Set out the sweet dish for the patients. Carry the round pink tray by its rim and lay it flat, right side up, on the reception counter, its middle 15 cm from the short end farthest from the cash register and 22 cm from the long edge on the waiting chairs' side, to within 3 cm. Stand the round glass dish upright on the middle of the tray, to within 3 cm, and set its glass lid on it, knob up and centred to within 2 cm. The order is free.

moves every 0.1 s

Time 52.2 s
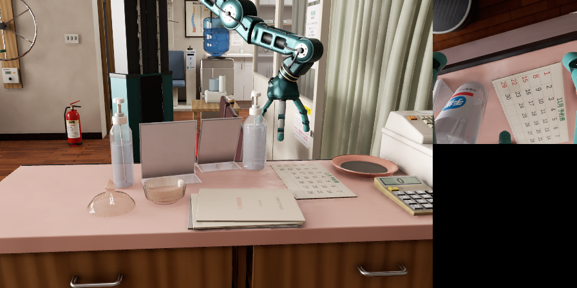C515 R550564533500600500576500435148t500416653i573542653m427542653e519481563

hold
R504504499498496498500
R510511498495490494500
R516512497494483492500
R521505496493477492500
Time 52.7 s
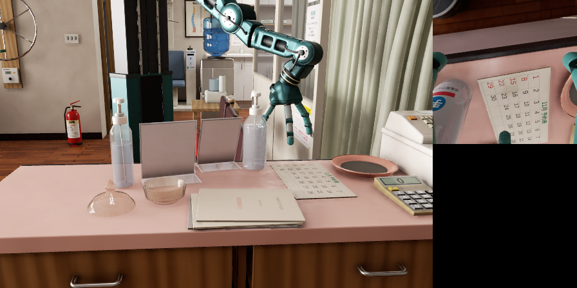C515 R556568532509599494586489450148t500416653i573542653m427542653e518484565

R525492495493471494500
R527481496493467496500
R529471495493463498500
R529466495494462500500
R530461493494461502500
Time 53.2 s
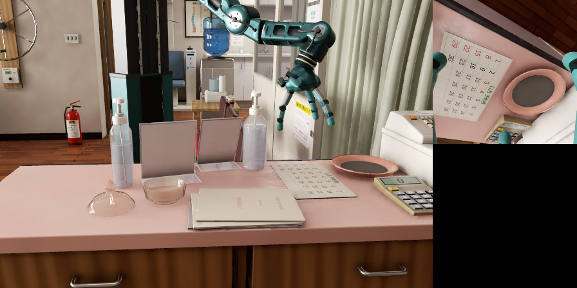C515 R571555529518598493598483513148t500416653i573542653m427542653e522485572

R529461493495461503500
R529460492496462503500
R528460491496462503500
R527459491496461504500
R526459491496461504500
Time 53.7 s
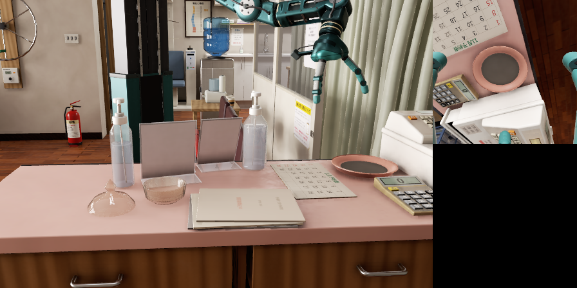C515 R585533525515599498566491575148t500416653i573542653m427542653e530475572

R526458491496461504500
R526458491496461504500
R524457491496462504500
R523456492496462503500
R521457492495463502500
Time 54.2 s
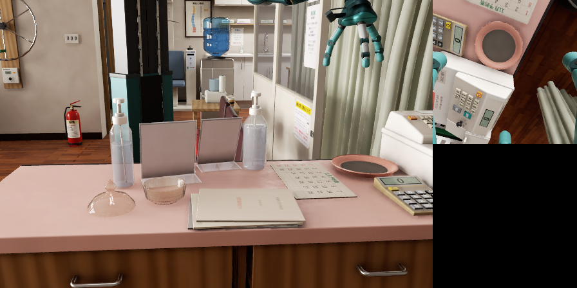C515 R598510520509600500501500600148t500416653i573542653m427542653e536462571

R518460493495466502500
R515464493496469502500
R512468494497472502500
R510473495497476502500
R508478496497479502500
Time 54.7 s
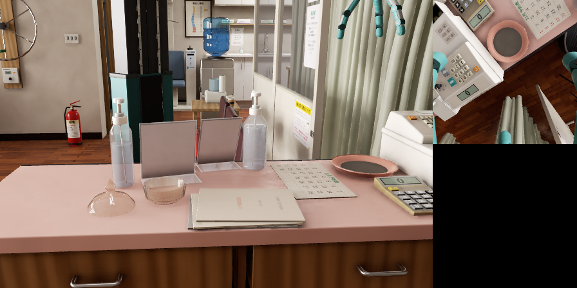C515 R605493517506600497451506587148t500416653i573542653m427542653e538452568

R507485496498483502500
R505492497499486501500
R503497498499491500500
hold
hold
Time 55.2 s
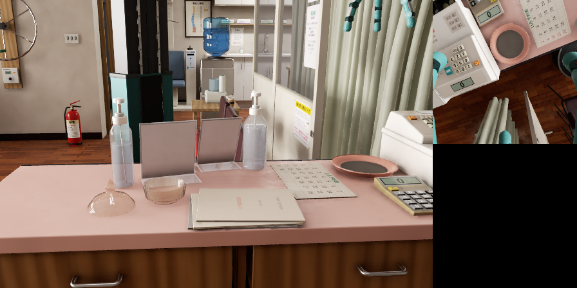C515 R607490516505600495436507577148t500416653i573542653m427542653e538447566

hold
hold
R500502500
R500506500e501503499
R500510500e501508499
R500513500e501513499
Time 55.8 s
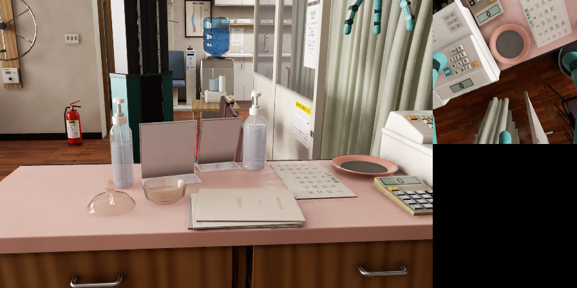C515 R607493516505600496437507577148t500416653i573542653m427542653e538449566

R500516500e501516499
R500520500e500518499
R500520500e500518499
R500518500e501517499
R500518500e501518499
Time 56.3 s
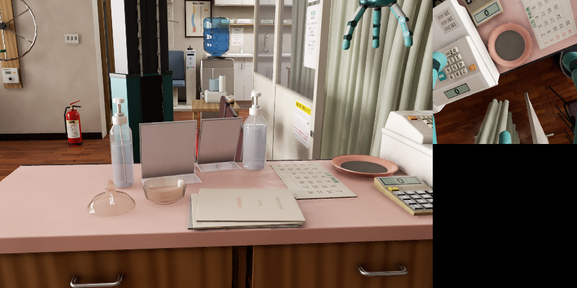C515 R607502516505600496437507577148t500416653i573542653m427542653e538458566

R500520500e501520500
R499520500e501520499
R499517500e501517499
R500514500e501514499
R500516500e501515499
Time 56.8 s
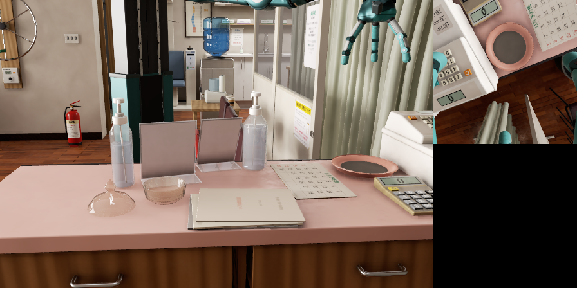C515 R607512516505600496437507577148t500416653i573542653m427542653e538467566

R500516501e501516499
R500515500e501515499
R500516500e501516499
R500516500e501516499
R500516500e501516499
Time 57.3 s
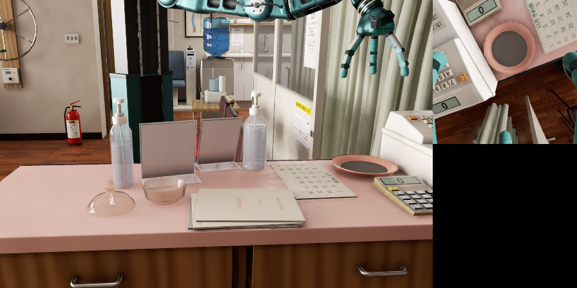C515 R607520516505600496437507577148t500416653i573542653m427542653e538476566

R500517500e501517499
R499519500e501519499
R499516500e501517499
R500515500e501515499
R500517500e501516499
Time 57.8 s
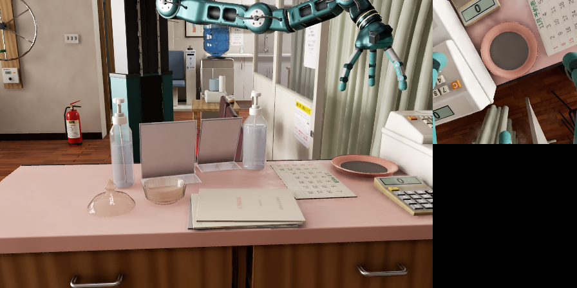C515 R607529516505600496437507577148t500416653i573542653m427542653e538485566

R500516501e501516499
R500514500e501515499
R500517500e501516499
R500516500e501516499
R500518500e501518499
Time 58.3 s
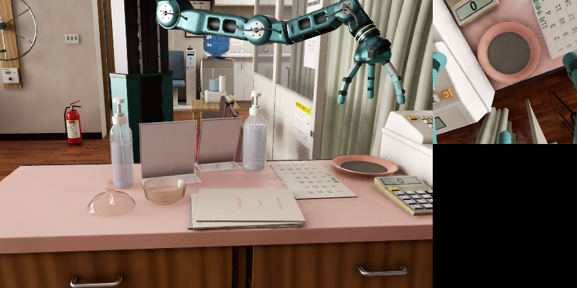C515 R607538516505600496437507577148t500416653i573542653m427542653e538493566

R500520500e501519499
R499519500e501518499
R500514500e501515499
R500516500e501517499
R500519501e501519499
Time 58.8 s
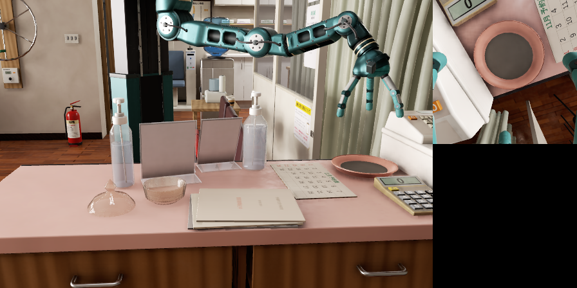C515 R607547516505600495437507577148t500416653i573542653m427542653e538503566

R500519500e500518500
R500516500e501516499
R499516500e501516499
R499515500e501515499
R500513500e501513499
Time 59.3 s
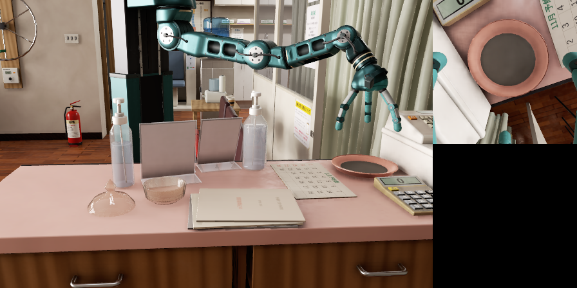C515 R607556516505600496437507577148t500416653i573542653m427542653e538512566

R500514500e501514499
R500514500e501514499
R500516500e501515499
R500516500e501516499
R500517500e501517499
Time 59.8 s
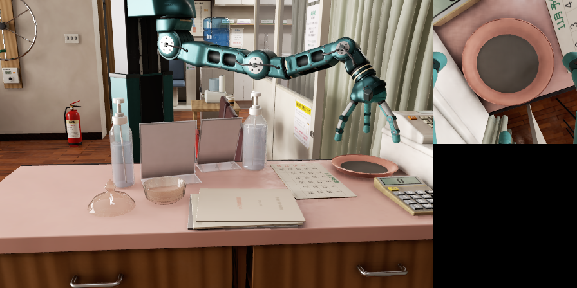C515 R607564516505600496437507577148t500416653i573542653m427542653e538520566

R500517500e501517499
R500517500e501517499
R500516500e500517500
R500515500e501516499
R500512500e501514500
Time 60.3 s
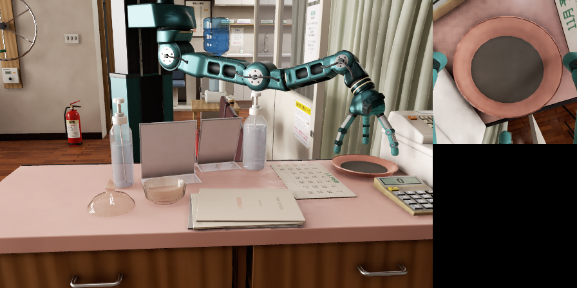C515 R607573516505600495437507577148t500416653i573542653m427542653e538529566

R499508501e501510500
R500503500e501505499
hold
hold
hold
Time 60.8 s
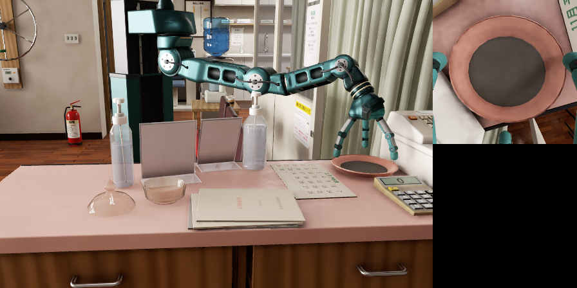C515 R607575516505600495437507577148t500416653i573542653m427542653e538531566

hold
hold
Rt500498499i502501499m498501499
Rt500490495i509505495m491505495
Rt500482489i516509490m484509490
Rt500480485i519511486m481511486
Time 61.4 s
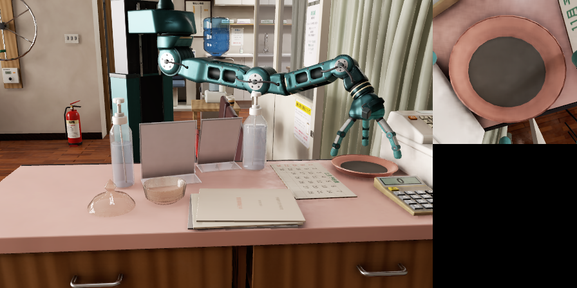C515 R607575516505600495437507577148t500403645i583548647m417548647e538531566

Rt500485487i515509488m485509488
hold
Rt500497497i504502497m496502497
hold
hold
R499506500
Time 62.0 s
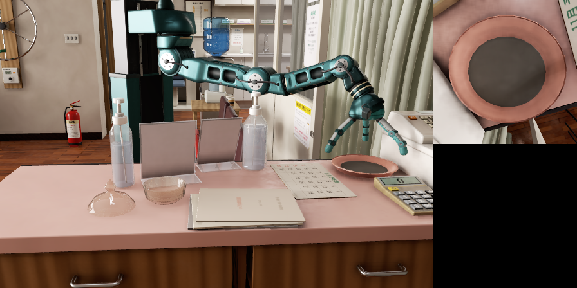C515 R607575516505600495437507577148t500392635i595555637m405555637e538531566

R499515500
R499521500
R500520499
R500517500
R501513500
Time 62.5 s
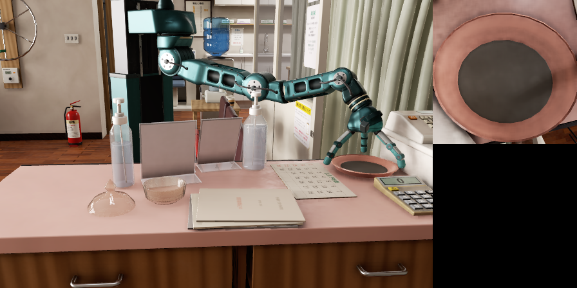C515 R607585516505600495437507577148t500392635i595555637m405555637e537536566

R501508500
R500503500
hold
hold
Rt500501502i499499501m501499501
Rt500505505i495497503m505497503
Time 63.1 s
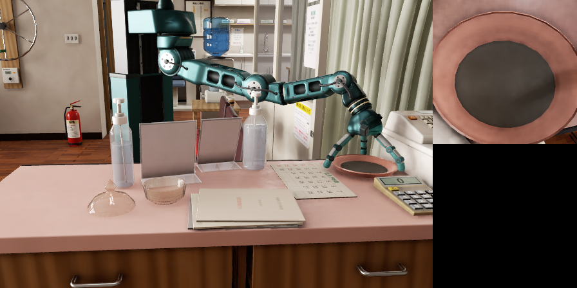C515 R607586516505600495437507577148t500392635i595555637m405555637e537537566

Rt500506505
Rt500506505
Rt500505504i496498502m504498502
Rt500504503i496498502m504498502
Rt500505503i496498502m504498502
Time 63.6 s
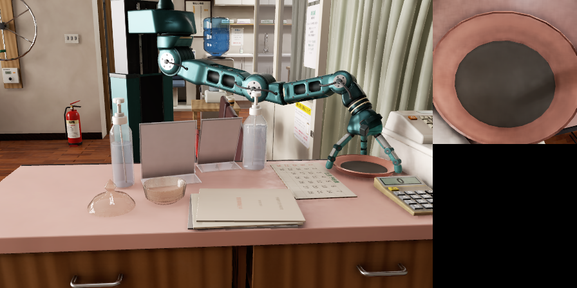C515 R607586516505600495437507577148t500400643i588551641m412551641e537537566

Rt500504503i495497504m505497504
Rt500504503i497498503m503498503
Rt500503502i497498503m503498503
Rt500499499i497498503m503498503
Ri496498503m504498503
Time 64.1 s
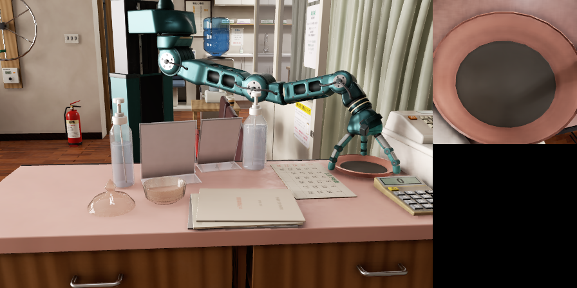C515 R607586516505600495437507577148t500403645i583548646m416548645e537537566

Ri496498503m500500499
Rt500504502i494497503m506496503
Rt500512505i485492506m515491507
Rt500518507i477487508m524486509
Rt500518507i476486508m525486509
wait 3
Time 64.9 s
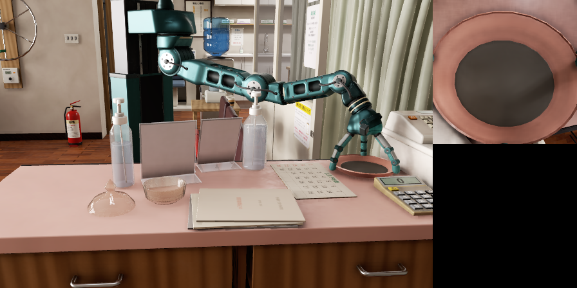C515 R607586516505600495437507577148t500405646i579546647m419547646e537537566

R496493499
R492483498
R487472492500502500500
R481467487501504501500
R476463478501507501500
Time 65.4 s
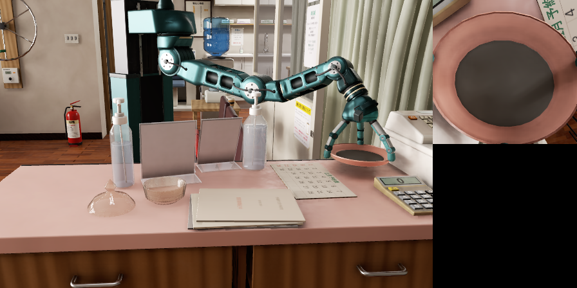C515 R600574512504600496440506580148t500405646i579546647m419547646e535538564

R472461470500509500500
R469461463500511500500
R466464459500513500500
R463467458500513501500
R459470459500513501500
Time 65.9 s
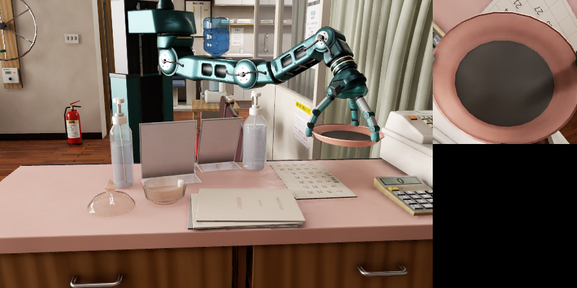C515 R583555491503600495458506591148t500405646i579546647m419547646e529525553

R456473460500513500500
R452477461499513500500
R449480464499513500500
R447483466500512500500
R444486468500512500500
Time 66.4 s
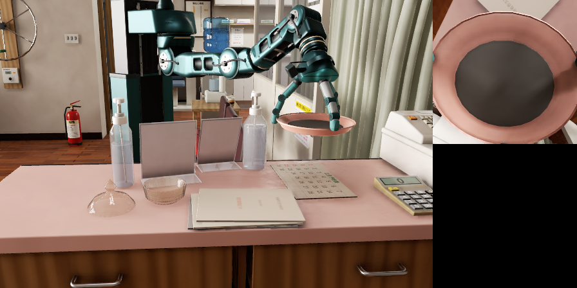C515 R556545472502600494480506598148t500405646i579546647m419547646e518516542

R443488471500511500500
R441490473500511501500
R441492474500511501500
R440494476499511500500
R439496478499510500500
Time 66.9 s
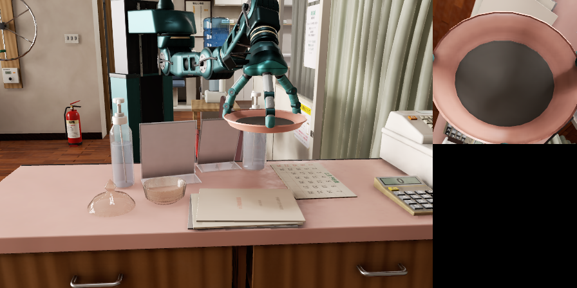C515 R525540458501600493501507600148t500405646i579546647m419547646e502516533

R438499480500510501500
R437500482500510501500
R437501484500510500500
R437502486500510500500
R436503487500510501500
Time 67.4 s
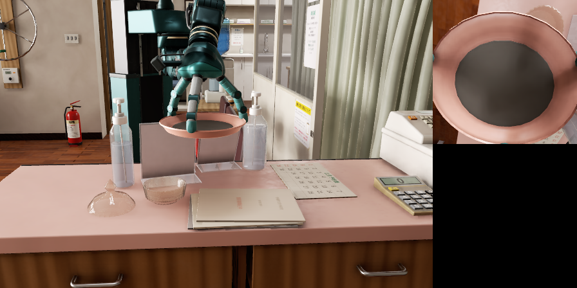C515 R491541449500600494519506598148t500405646i579546647m419547646e485517527

R435504489499510501500t500516506i476486508m523486509
R435505492499509500500
R435507494500509500500
R436508496500509500500
R436508499500509500500
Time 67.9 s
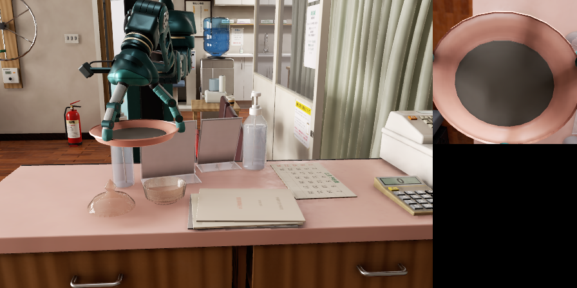C515 R454545445499600494537506593148t500405646i579546647m419547646e463518525

R436510503499509501500
R436511507499509501500
R437514511500510500500
R439517516500510500500
R443520522500511500500
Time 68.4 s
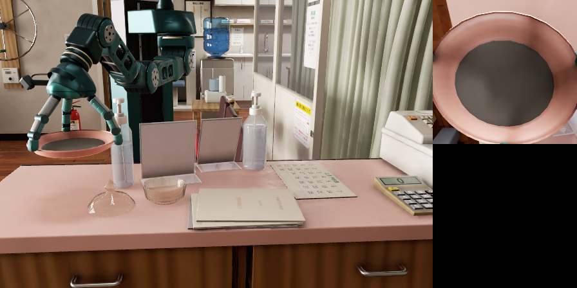C515 R424552451497600493551507586148t500405646i579546647m419547646e449525526

R448524527500512500500
R454528531500512500500
R462532533500512500500
R471533532501512500500
R479534528501510501500
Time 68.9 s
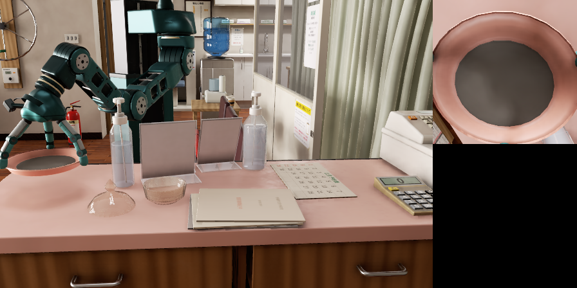C515 R403568467496600494569507572148t500405646i579546647m419547646e437546534

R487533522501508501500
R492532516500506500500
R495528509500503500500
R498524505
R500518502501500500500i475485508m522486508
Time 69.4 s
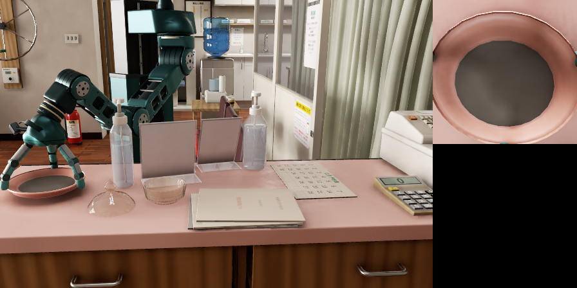C515 R399583473496600494574507567148t500405646i579546647m419547646e437560541

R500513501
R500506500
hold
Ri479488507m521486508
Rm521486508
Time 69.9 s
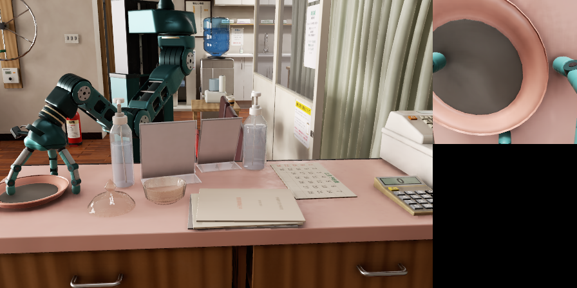C515 R399585474495600494574508567134t500419651i562536654m437536653e437561542

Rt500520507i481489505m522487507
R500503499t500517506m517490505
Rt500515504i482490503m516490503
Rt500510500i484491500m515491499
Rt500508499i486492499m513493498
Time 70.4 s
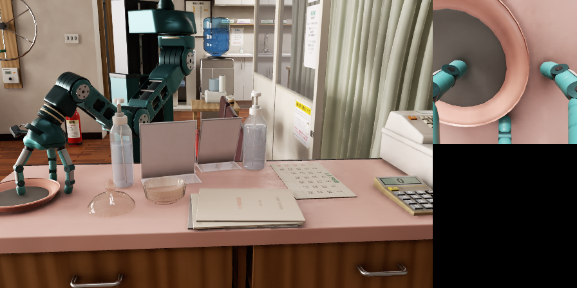C515 R399584474496600495574506567096t500440657i549528657m455526657e437560541

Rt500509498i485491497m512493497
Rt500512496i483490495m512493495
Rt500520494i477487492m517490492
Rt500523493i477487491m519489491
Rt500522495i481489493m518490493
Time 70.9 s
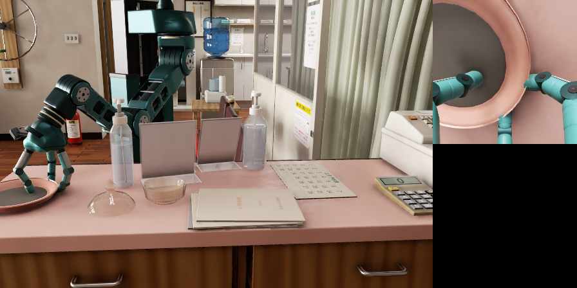C515 R399586473495600495574507567046t500464650i525514649m474515649e437561542

R502497502t500498502i502501502m498501502
R503493504t500458503i542524504m459524504
R504490504t500428490i563537495m437537494
R503487504t500435483i563537485m437536485
R502486503t500462483i540523482m461523482
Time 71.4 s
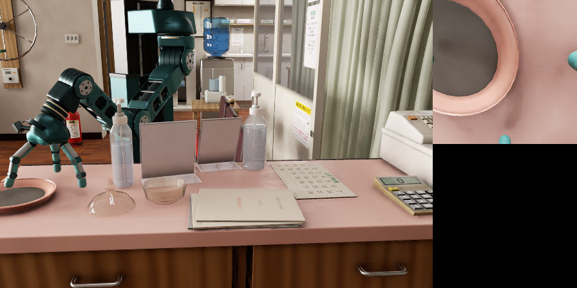C515 R401581475495600495573507567148t500402642i583548645m416548645e438561541

R500485500
R497487497t500491494
R494489495t500494495
R492491493501499499500t500499498
R491492492
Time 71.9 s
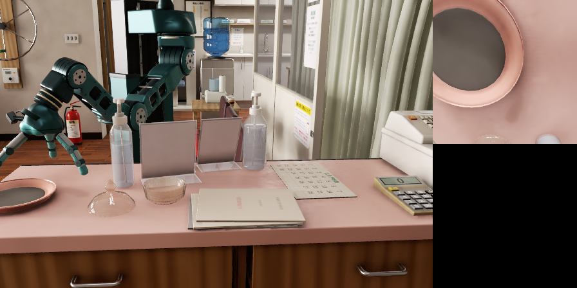C515 R398575473496600496573506568148t500392636i594554638m407554638e436555539

R490494491
R490496490500499500500
R490497490
R490498491500499500500
R490500491
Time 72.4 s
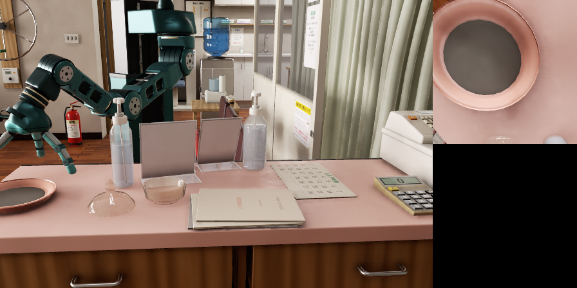C515 R393574468497600496572505569148t500392635i594554638m407554638e432546536

R490500490500499500500
R490501490
R491502491500499500500
R492502493
R493502494500500500500
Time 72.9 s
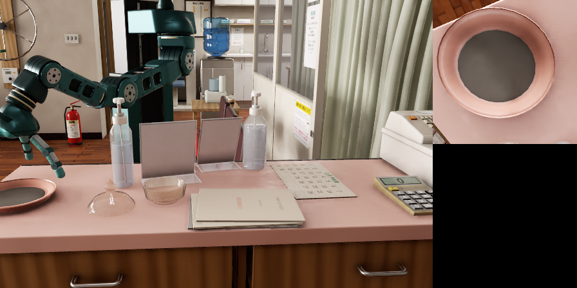C515 R388575463497600497571504570148t500392635i594554638m407554638e430537535

R494502494
R496502495500500500500
R498501497
hold
hold
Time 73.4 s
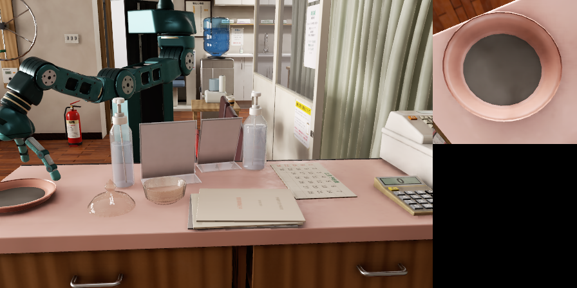C515 R387575462498600497571504570148t500392635i594554638m407554638e429531534

R498509500
R497518500
R498522500
R499520499
R500517499
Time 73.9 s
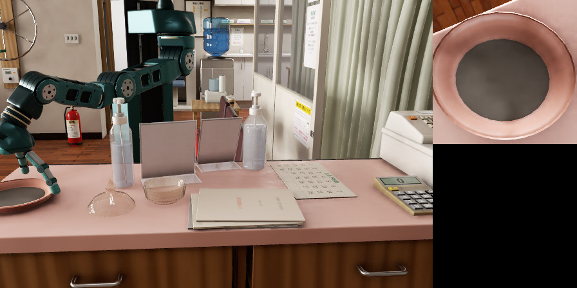C515 R386584461498600497571504570148t500392635i594554638m407554638e429533534

R500512500
R500507500
hold
hold
hold
Rt500506505i495497503m505497503
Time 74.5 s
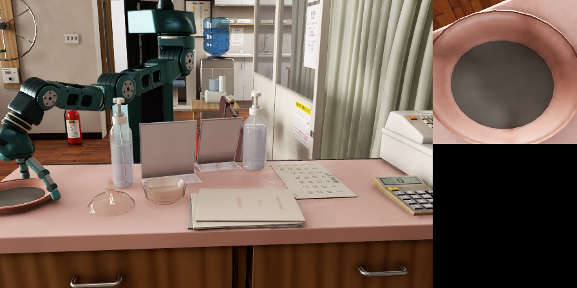C515 R386587461497600497571504570148t500392635i594554638m407554638e429534534

hold
Ri495497503m505497503
Rt500504503i496497503m504498503
Rt500504503i496498503m504498503
Rt500504503i495497504m504497504
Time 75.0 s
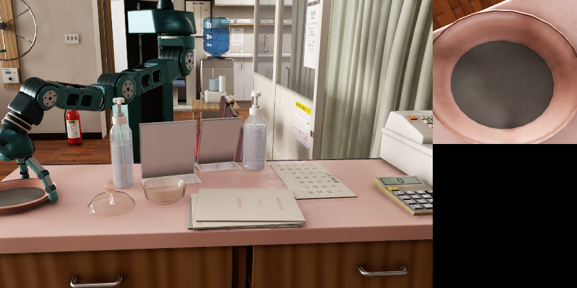C515 R386587461497600497571504570148t500400642i586550643m414550643e429534534

Rt500503503i496497504m504497504
Rt500503503i496498504m504497504
Rt500504503i496498504m505497504
Rt500500499i494497504m501499501
Ri493496504
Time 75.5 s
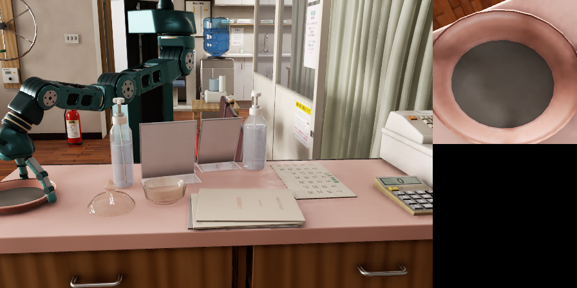C515 R386587461497600497571504570148t500401643i580546648m417548646e429534534

Rt500501501i497498502m503498502
Rt500509505i490494504m513493506
Rt500516507i482489507m522487509
Rt500521508i474485508m528483510
Rm527484509
hold
Rm526484509
Rm526484509
hold
Rm526484509
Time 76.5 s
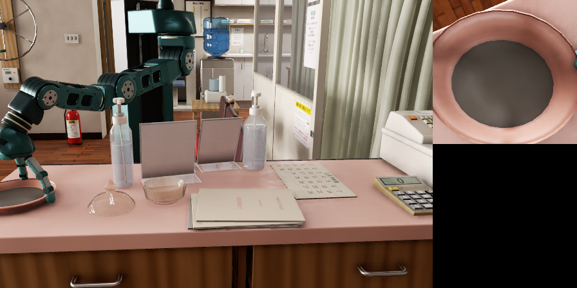C515 R386587461497600497571504570148t500404645i578545649m420546647e429534535

R502497502m526483509
R504490504m526483509
R510486508500501500500m526483509
R517487515500502500500i476485508m526483509
R522492520500502500500i476485508m526483509
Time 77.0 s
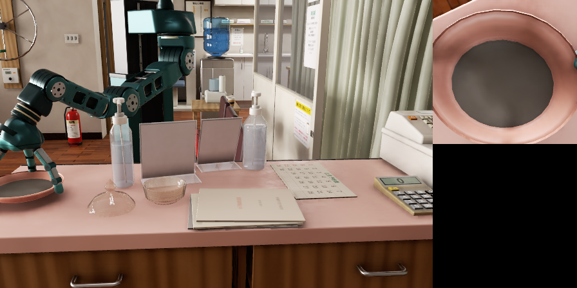C515 R391582466497600497572505569148t500404645i578545649m420546647e431544536

R524497521500502500500i477485508m525483509
R522502519501502500500i477485508m525483509
R517507514501502500500i477485508m525482509
R511510509i477485508m525482509
R506511505t499519507i477485508m525482509
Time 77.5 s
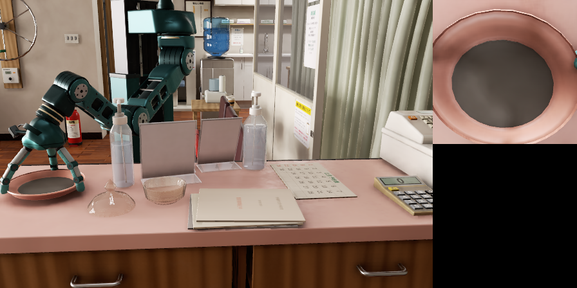C515 R400585473497600497574505567148t500404645i578545649m420546647e437560541

R502508502t499519507i477485508m525482509
R500504500i477485508m525482509
R500501500t499520507i477485508m525482509
Rt499520507i477485508m525482509
Rt499519507i477485508m525481509
Rt499511505i486491506m515489507
Rt500502501i498499501m502498501
Rt500499500i501500500m499500500
Rt500499499i501501499m499501499
Rt500498498i501501499m499501499
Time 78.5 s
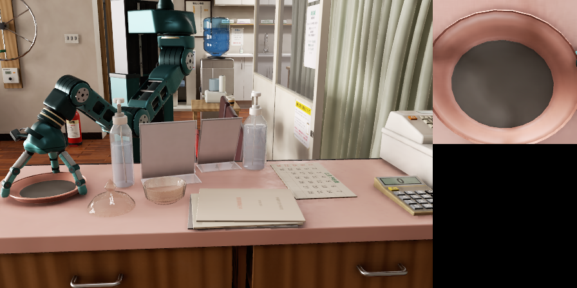C515 R400587474497600497574504567148t500401644i580546648m417548646e437560541

Rt500498498i501501498m499501498
Rt500494494i508505492m494503494
Rt500490491i514508490m489507492
Rt500492493
hold
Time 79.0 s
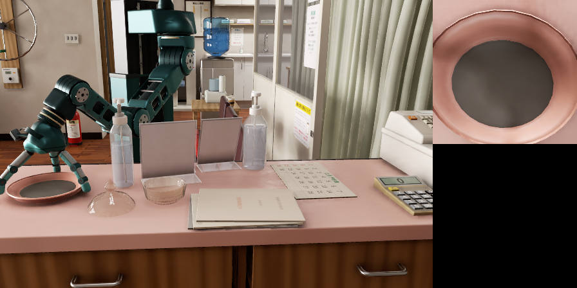C515 R400586474497600497574504567148t500392635i593554638m407554638e437560541

hold
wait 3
R500499500
R500495500e500495500
R500487500e500487500
R500480500e500480500
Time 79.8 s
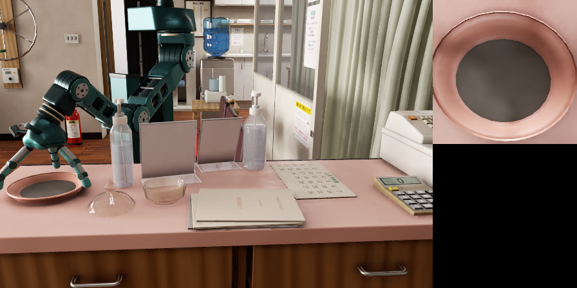C515 R400583473497600497574504567148t500391635i594554638m406554638e437558541

R500475501e499477499
R500475501e499477499
R500476500e499477499
R500478500e500478500
R500478500e500478500
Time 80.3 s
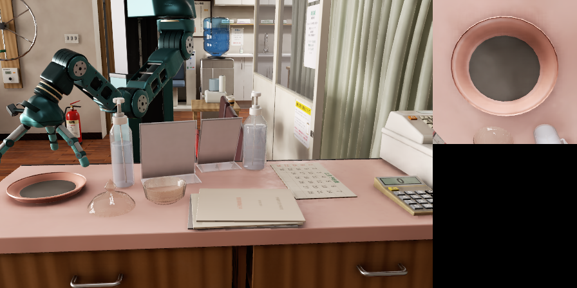C515 R400570474497600497574504567148t500391635i594554638m406554638e437546541

R500478500e500478500
R500478500e500478500
R500479500e500479500
R500480500e500480500
R500483500e500482501
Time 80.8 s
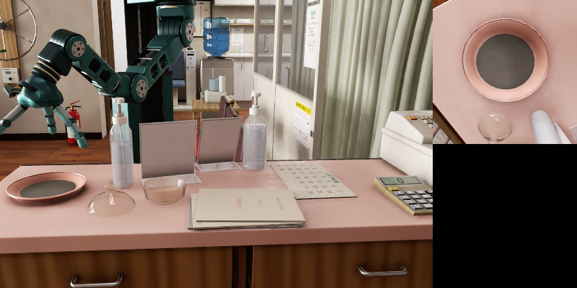C515 R400559473497600497574504567148t500391635i594554638m406554638e437534541

R500488500e501484502
R501495501
hold
hold
hold
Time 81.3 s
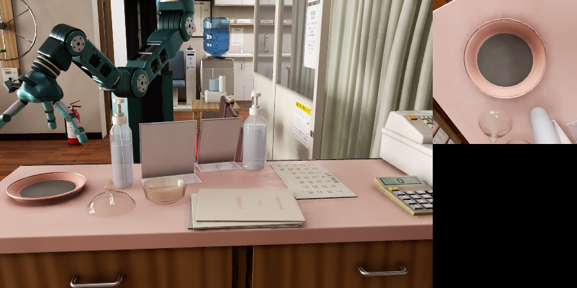C515 R400557474497600497574504567148t500391635i594554638m406554638e437531541

hold
R508493496500498499500t500504504i497498502m503498502
R517488491500495499500t500510509i491495506m508495506
R529492485500491499500t500513510i489494508m511494508
R538502481500488499500t500512509i490494507m510494507
R546508476499486498500t500511507i491495507m507496505
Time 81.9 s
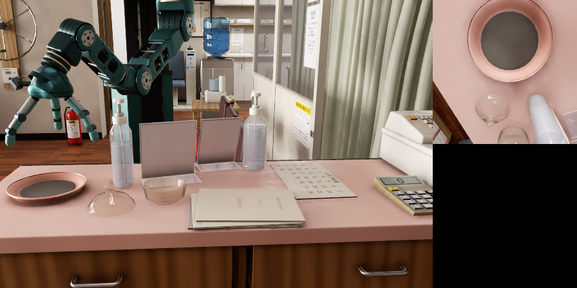C515 R411554468499600497566503575148t500404645i584549644m415549645e442528538

R551511474498484498500t500509506i489494508m509495507
R554511473498484498500t500509505i490494506m511494506
R556510474498484498500t500508503i489493504m511493505
R557508475498485498500t500507502i489494502m512493503
R557508479498486498500t500506501i490494501m509495501
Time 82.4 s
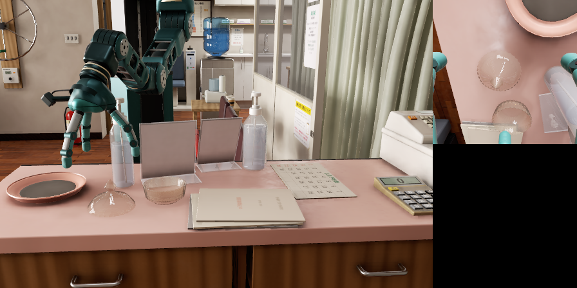C515 R440560454503600495542503591146t500417652i569540652m430541652e454526534

R555507485499488498500t500505500i496497500
R552506493500490498500t500506500i496498500m504498500
R545506505502494497500t500508500m503498500
R538507515504498497500t500502501i494496501m506496501
R528508520505500497500t500499500i499499500m502499500
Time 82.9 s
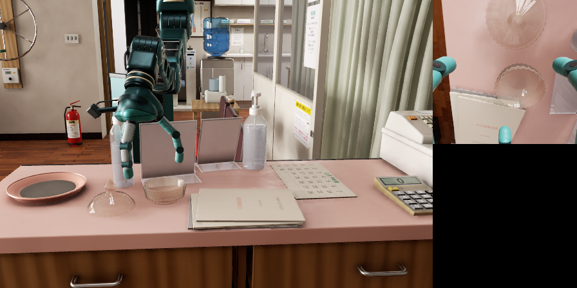C515 R465564453508600498528500596128t500427653i562536653m438536653e466527534

R520510521506501498500t500502500
R512513516505502498500t500507501i492496501m508495501
R507514511t500502500i501501500m499501500
R503509505t500500499i502501499
R501503502501500500500i505503499
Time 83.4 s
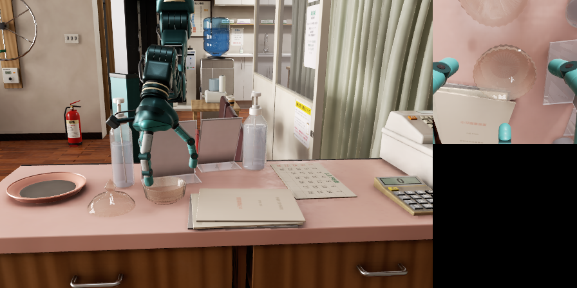C515 R472570460511599504530493595122t500429653i559534653m440534653e469533537

hold
hold
R498509500
R497519500
R498524500
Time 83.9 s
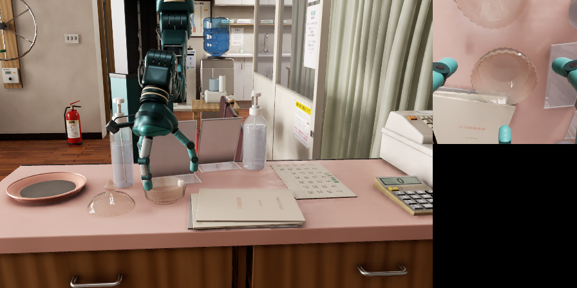C515 R471573460511599504530493595126t500429652i562536653m438536653e468534538

R500523500
R501519501
R501513501
R501507500
hold
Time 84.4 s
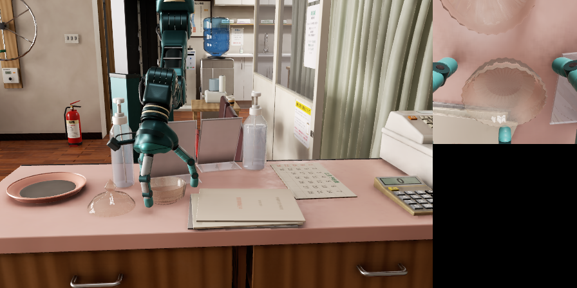C515 R471582461511599505530492595126t500429652i562536653m438536653e468537539

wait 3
Rt500506500i498499500m501499500
Rt500508500i496498500m503498500
hold
Rt500502500i496498500m503498500
Ri496498500m504498500
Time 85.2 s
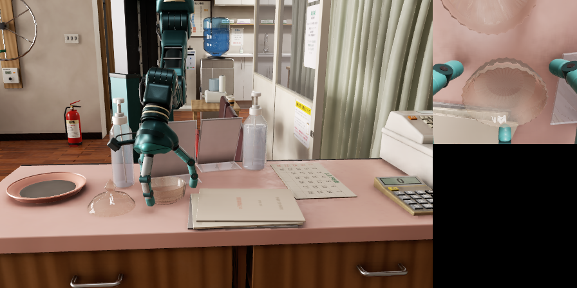C515 R471582461511599504530493595115t500435652i557533653m442533653e468537539

Ri496498500
Rt500501500i496498500m504498500
Rt500503500i496498500m504498500
Rt500503500i496498500m504498500
Rt500503500i496498500m504498500
Rt500503500i496498500m504498500
Rt500503500i496498500m504498500
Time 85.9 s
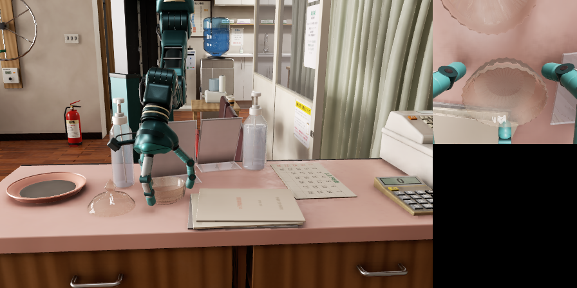C515 R471582461511599504530493595101t500440652i550529652m449529653e468537539

Rt500503500i496498500m504498500
Rt500503500i496498500m504498500
Rt500504500i496498500m499500500
Ri496498500
Rt500503500i496498500
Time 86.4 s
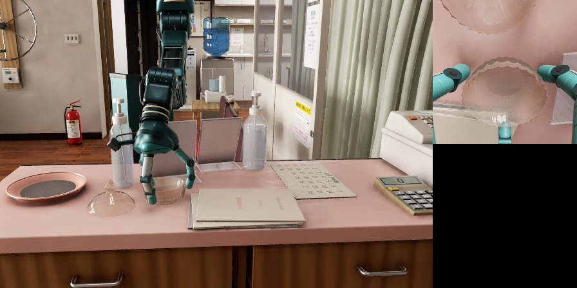C515 R471582461511599504530493595094t500445652i545526653m450529653e468537539

Rt500504500i501500500
Rt500505500i501500500
Rt500505500
Rt500505500
Rt500505500
Rt500502500i496498500m503498500
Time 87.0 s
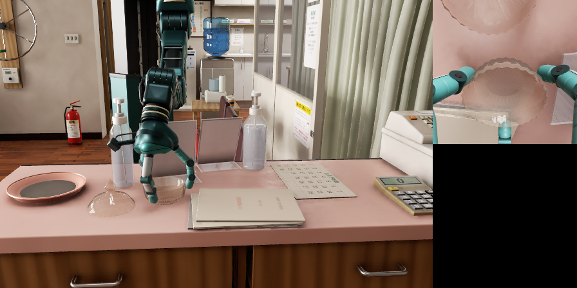C515 R471582460511599504530493595088t500451652i545526652m451528653e468537539

Rt500508499i488493498m512493499
Rt500515497i479488496m521488497
Rt500518497i478487495m523487497
Rm521488497
Rt500517497
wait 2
R500490500
R499479499
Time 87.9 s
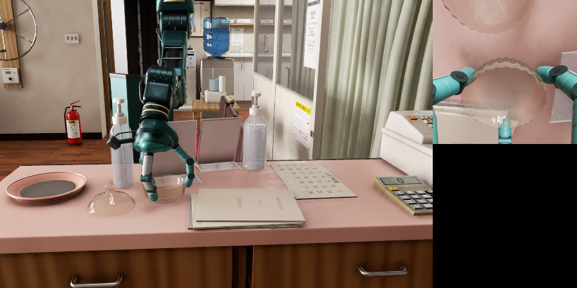C515 R471579460511599504530493595085t500452652i543525652m452528652e468536539

R495468496
R489463493
R479458488500501500500
R467460485500502500500i480487496
R453468487500505500500i480487496m520487498
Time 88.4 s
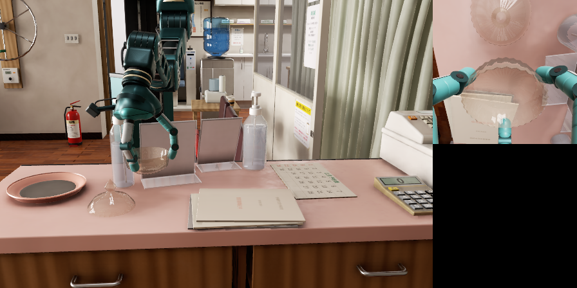C515 R461560455511599504532493594085t500452652i543525652m452528652e464525533

R443478492500508500500i480487496m520487498
R438491502500510500500i480487496m520487498
R437501510500512500500i480486496m520487497
R438509517500513500500i480486496m520487497
R440511521500513500500i480486496m520487497
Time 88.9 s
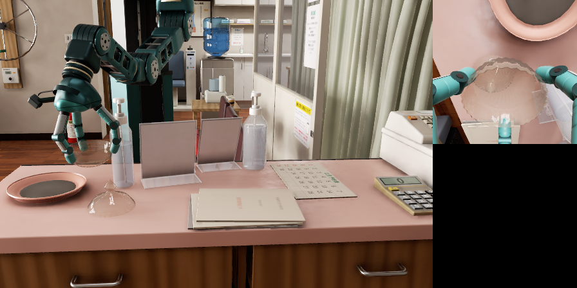C515 R428559458512599502551492586085t500452652i543525652m452528653e448520533

R443513524500513500500i480486496m520487497
R448514524500513501500i480486496m520487497
R454516523500512501500i480486496m520487497
R460518520500510500500i480486496m520487497
R470522516500508500500i480486496m520486497
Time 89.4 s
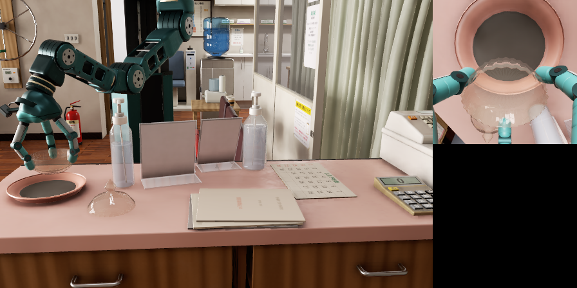C515 R403568470512599499568492573085t500452652i543525652m452528653e435527540

R479525512500506501500i481486496m520486497
R488525507500504501500i481485496m520486497
R494523503i481485496m520486497
R498517501i481485496m519486497
R500512501i481485496m519486497
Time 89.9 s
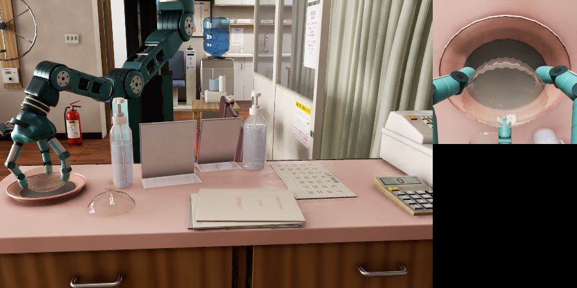C515 R398580472511599499571493570085t500452652i543525652m452528653e433532544

R500506501i481485496m519486497
Ri481485496m519486497
Ri481485496m519486497
Ri481485496m519486497
Rt500513498i486488498m515489499
Rt500504500i495496500m505496500
Rt500499500i501500500m499500500
Rt500499500m499501500
Rt500498500i501501500m499501500
Rt500498500i502501500m498501500
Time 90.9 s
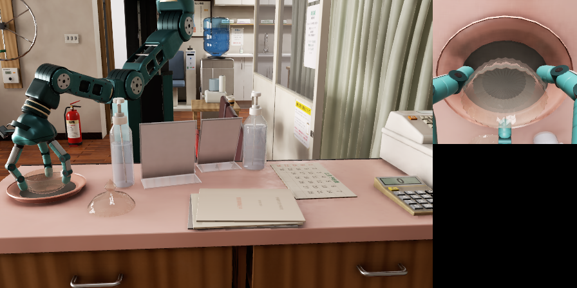C515 R398581473511599499571493570090t500450652i545526652m450529653e433532544

Rt500493500i505503500m495503500
Rt500488500i509505500m491505500
Rm493504500
Rm497501500
Rm502499500
Rm503498500
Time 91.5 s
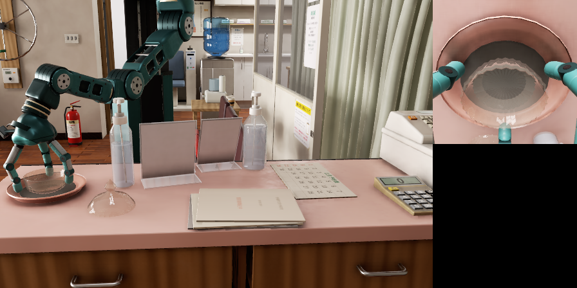C515 R398581473511599499571493570110t500437653i554531652m444532653e433532544

hold
R500494500
R500488500
R500482500
R501481500
R501488500
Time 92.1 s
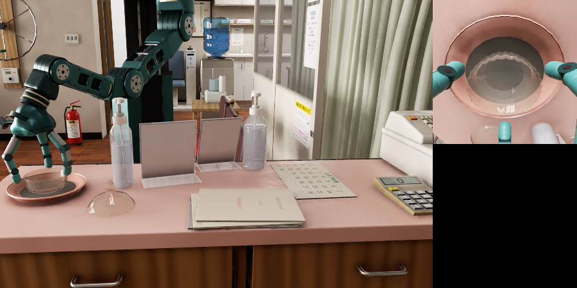C515 R398574473511599499571493570109t500437652i554531652m445532653e433531543

R500496500
hold
hold
R500486500t500502500i497498500m502499500
R502472499t500508500i493496500m507496500
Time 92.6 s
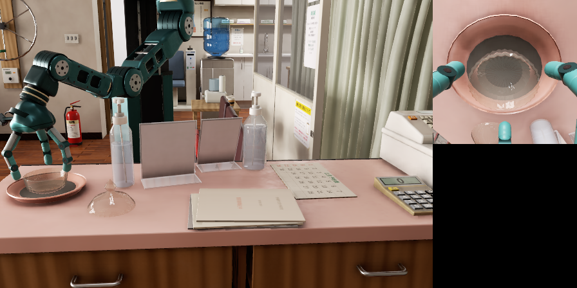C515 R398572473511599499571493570108t500438652i554531652m446531653e433530543

R510462492500501501500t500511500i489494500m510494500
R521464486501501503500t500510500i489494500m510494500
R537472476501501504500t500506500i489494500m510494500
R550485471501501505500t500504500i490494500m510494500
R556498471500501505500t500505500i490494500m510494500
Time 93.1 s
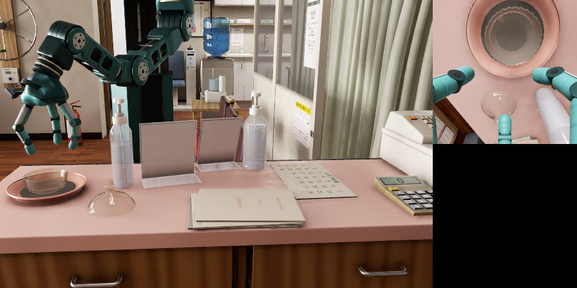C515 R412556463506600499573496569078t500450653i539522652m460523653e441521535

R555506476498500504500t500510500i490494500m511494500
R551509481498500503500t500512500i491495500m510494500
R545510484498500503500t500512500i496497500m505497500
R538509487498500503500i499500500
R532510490499500503500t500504499i493496498m507496498
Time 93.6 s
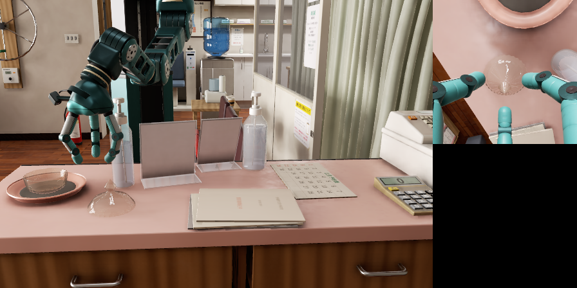C515 R437560453499600496573503568051t500465653i528516652m471517653e457520531

R523513493499500503500t500502500i499499500m502499500
R514514495t500503499i497498499m504498499
R505511498t500510498i491495497m510494497
Rt500501500i500500501m501500500
Rt500499501i503502501m497502501
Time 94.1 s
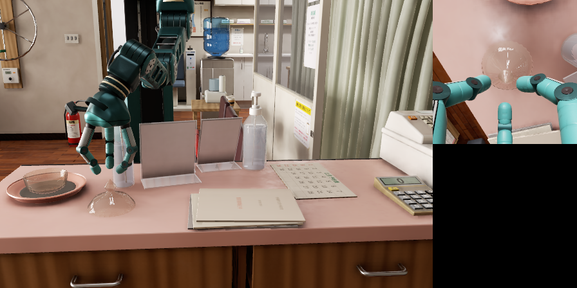C515 R444566451496600496573506568034t500472651i521512650m479512651e462520531

hold
R500501501
R501508501
R501517500
R500521500
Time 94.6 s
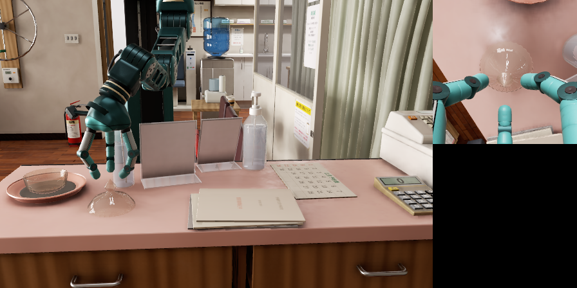C515 R444569451497600496573505568046t500469652i527516652m473515652e462521531

R500520500
R500516500
R500512500
R500506500
hold
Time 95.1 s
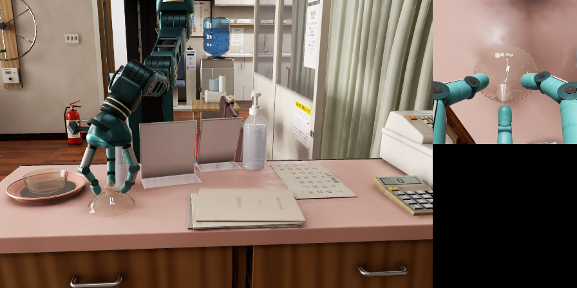C515 R444577451497600496573505568046t500469652i527516652m473515652e462522532

R500500500
hold
Rt500503500i498499500m502499500
Rt500505500i496498500m504498500
Rt500505500
Rt500505500i496498500m504498500
Rt500505500i496498500m504498500
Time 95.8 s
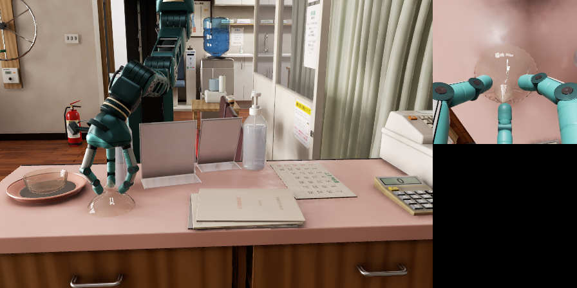C515 R444577451497600496573506568037t500474652i523514652m477513652e462522532

Rt500505500i496498500m504498500
Rt500505500i496498500m504498500
Rt500505500i496498500m504497500
Rt500503500i496498500m504497500
Rt500499500i496498500m504497500
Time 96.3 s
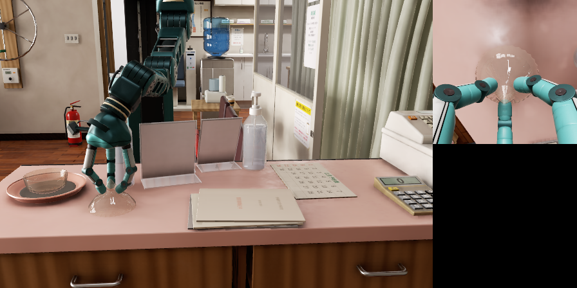C515 R444577451497600496573506568024t500481653i518510652m482510653e462522532

Ri496498500m504497500
Ri496498500m505497500
Ri496498500m500500499
Rt500502500i499499500m502499499
Rt500508497i492495495m509495495
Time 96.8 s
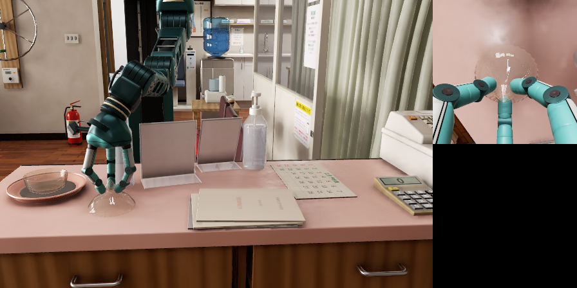C515 R444577451497600496573506568018t500480653i514508652m486508652e462522532

Rt500513495i486492492m515491492
hold
Rt500511495m514492492
Rm514492492
Rt500512494i487492492m515492491
hold
R500498500i486492492m516491491
R500490500t500513494i486492491
R499481500m516491490
R494473502i485491491m517491490
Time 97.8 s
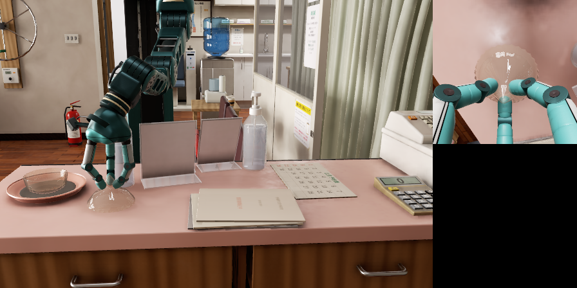C515 R444573451497600495573506568016t500481652i512507651m487507652e462522531

R487469505t500514493i484491490m518490489
R474471510501501500500t500515492i483490489m519489488
R462476515501502500500
R453480520500503500500
R450482524i483490490
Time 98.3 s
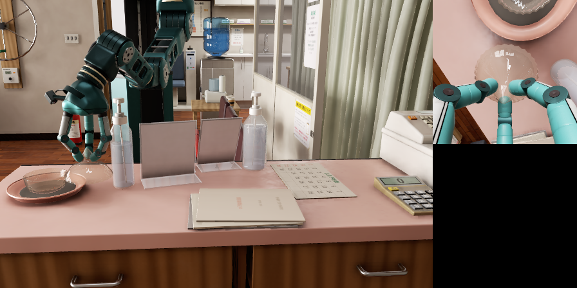C515 R429560457496600496575506566015t500481652i512507651m487507652e454524533

R451484526500501500500
R454487526
R459492524501501500500
R464499521
R472509517501501499500
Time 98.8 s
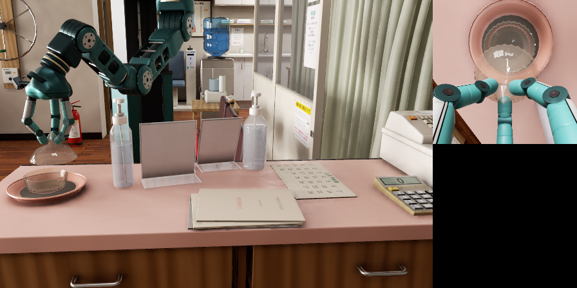C515 R405555470496600496576505565015t500481652i512507651m487507652e440528539

R480517512
R488521507
R495520503
R499516501
R501511500
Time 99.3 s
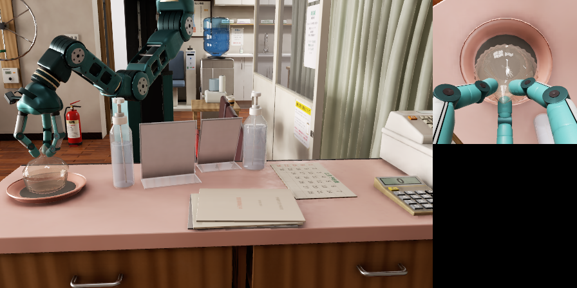C515 R399564473497600497576504565015t500481652i512507651m487507652e438533543

R501505500
hold
R500500501
hold
R500500500t500512495i488493493m515491491
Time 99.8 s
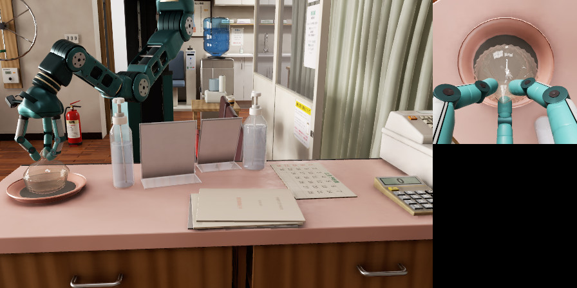C515 R400566473497600497576504565015t500481652i512507651m487507652e438534543

Rt500504499i496497498m505497498
Rt500499500i501500500m499500500
Rt500499500m499501500
Rt500498500i501501500m499501500
Rt500498499i502501499m498501499
Rt500494500i507504500m494504500
Rt500489500i512507500m488507500
Rt500486501i515509501m485509501
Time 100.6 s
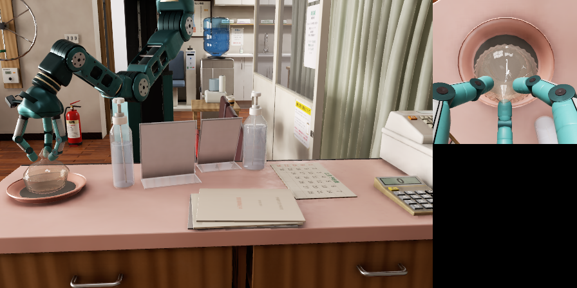C515 R400566473497600496576504565031t500473652i520511652m480511652e438534543

Rt500491500
hold
hold
R500498500
R500491500
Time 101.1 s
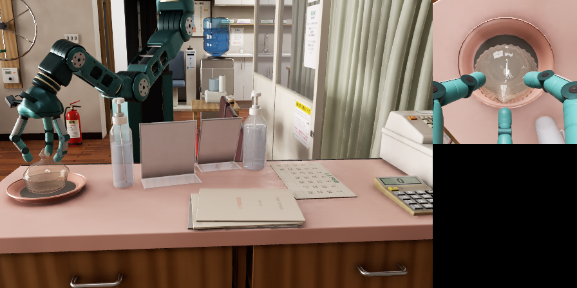C515 R400565473497600497576504565055t500464652i531518652m469518653e438534543

R500482500
R500473500
R500467500
R500464501
R500464501
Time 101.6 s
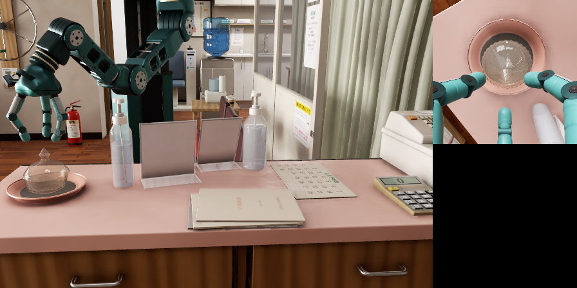C515 R400551473497600496576505565055t500464652i531518652m469518653e437527540

R500466500
R500470500
R500475500
R500480500
R500488500
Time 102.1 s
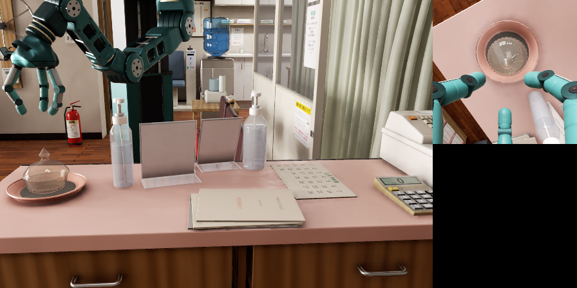C515 R399537473497600496576504565055t500464652i531518652m469518653e435518536

hold
hold
hold
hold
hold
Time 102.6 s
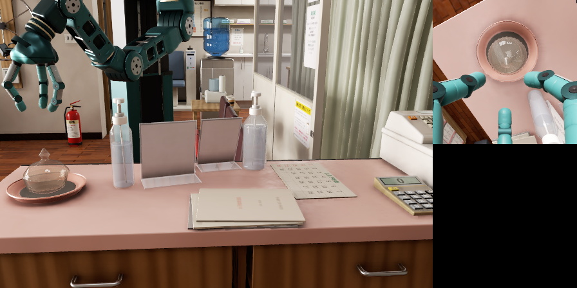C515 R399536473497600497576504565055t500464652i531518652m469518653e435518536

hold
hold
hold
hold
hold
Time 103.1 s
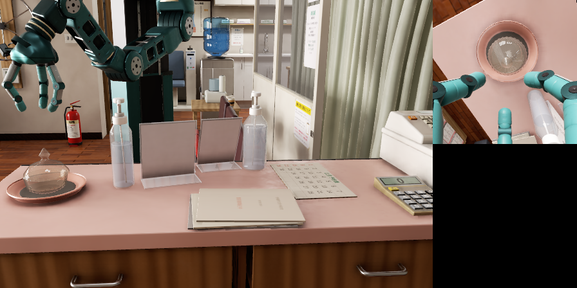C515 R399536473497600497576504565055t500464652i531518652m469518653e435518536

hold
hold
hold
hold
hold
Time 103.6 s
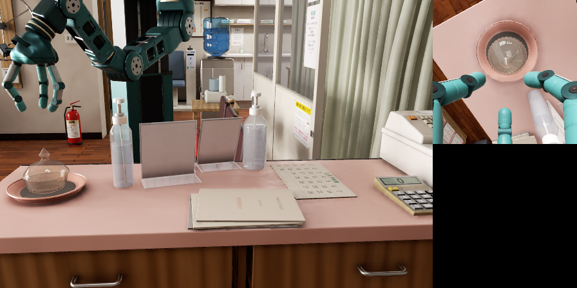C515 R399536473497600497576504565055t500464652i531518652m469518653e435518536

done
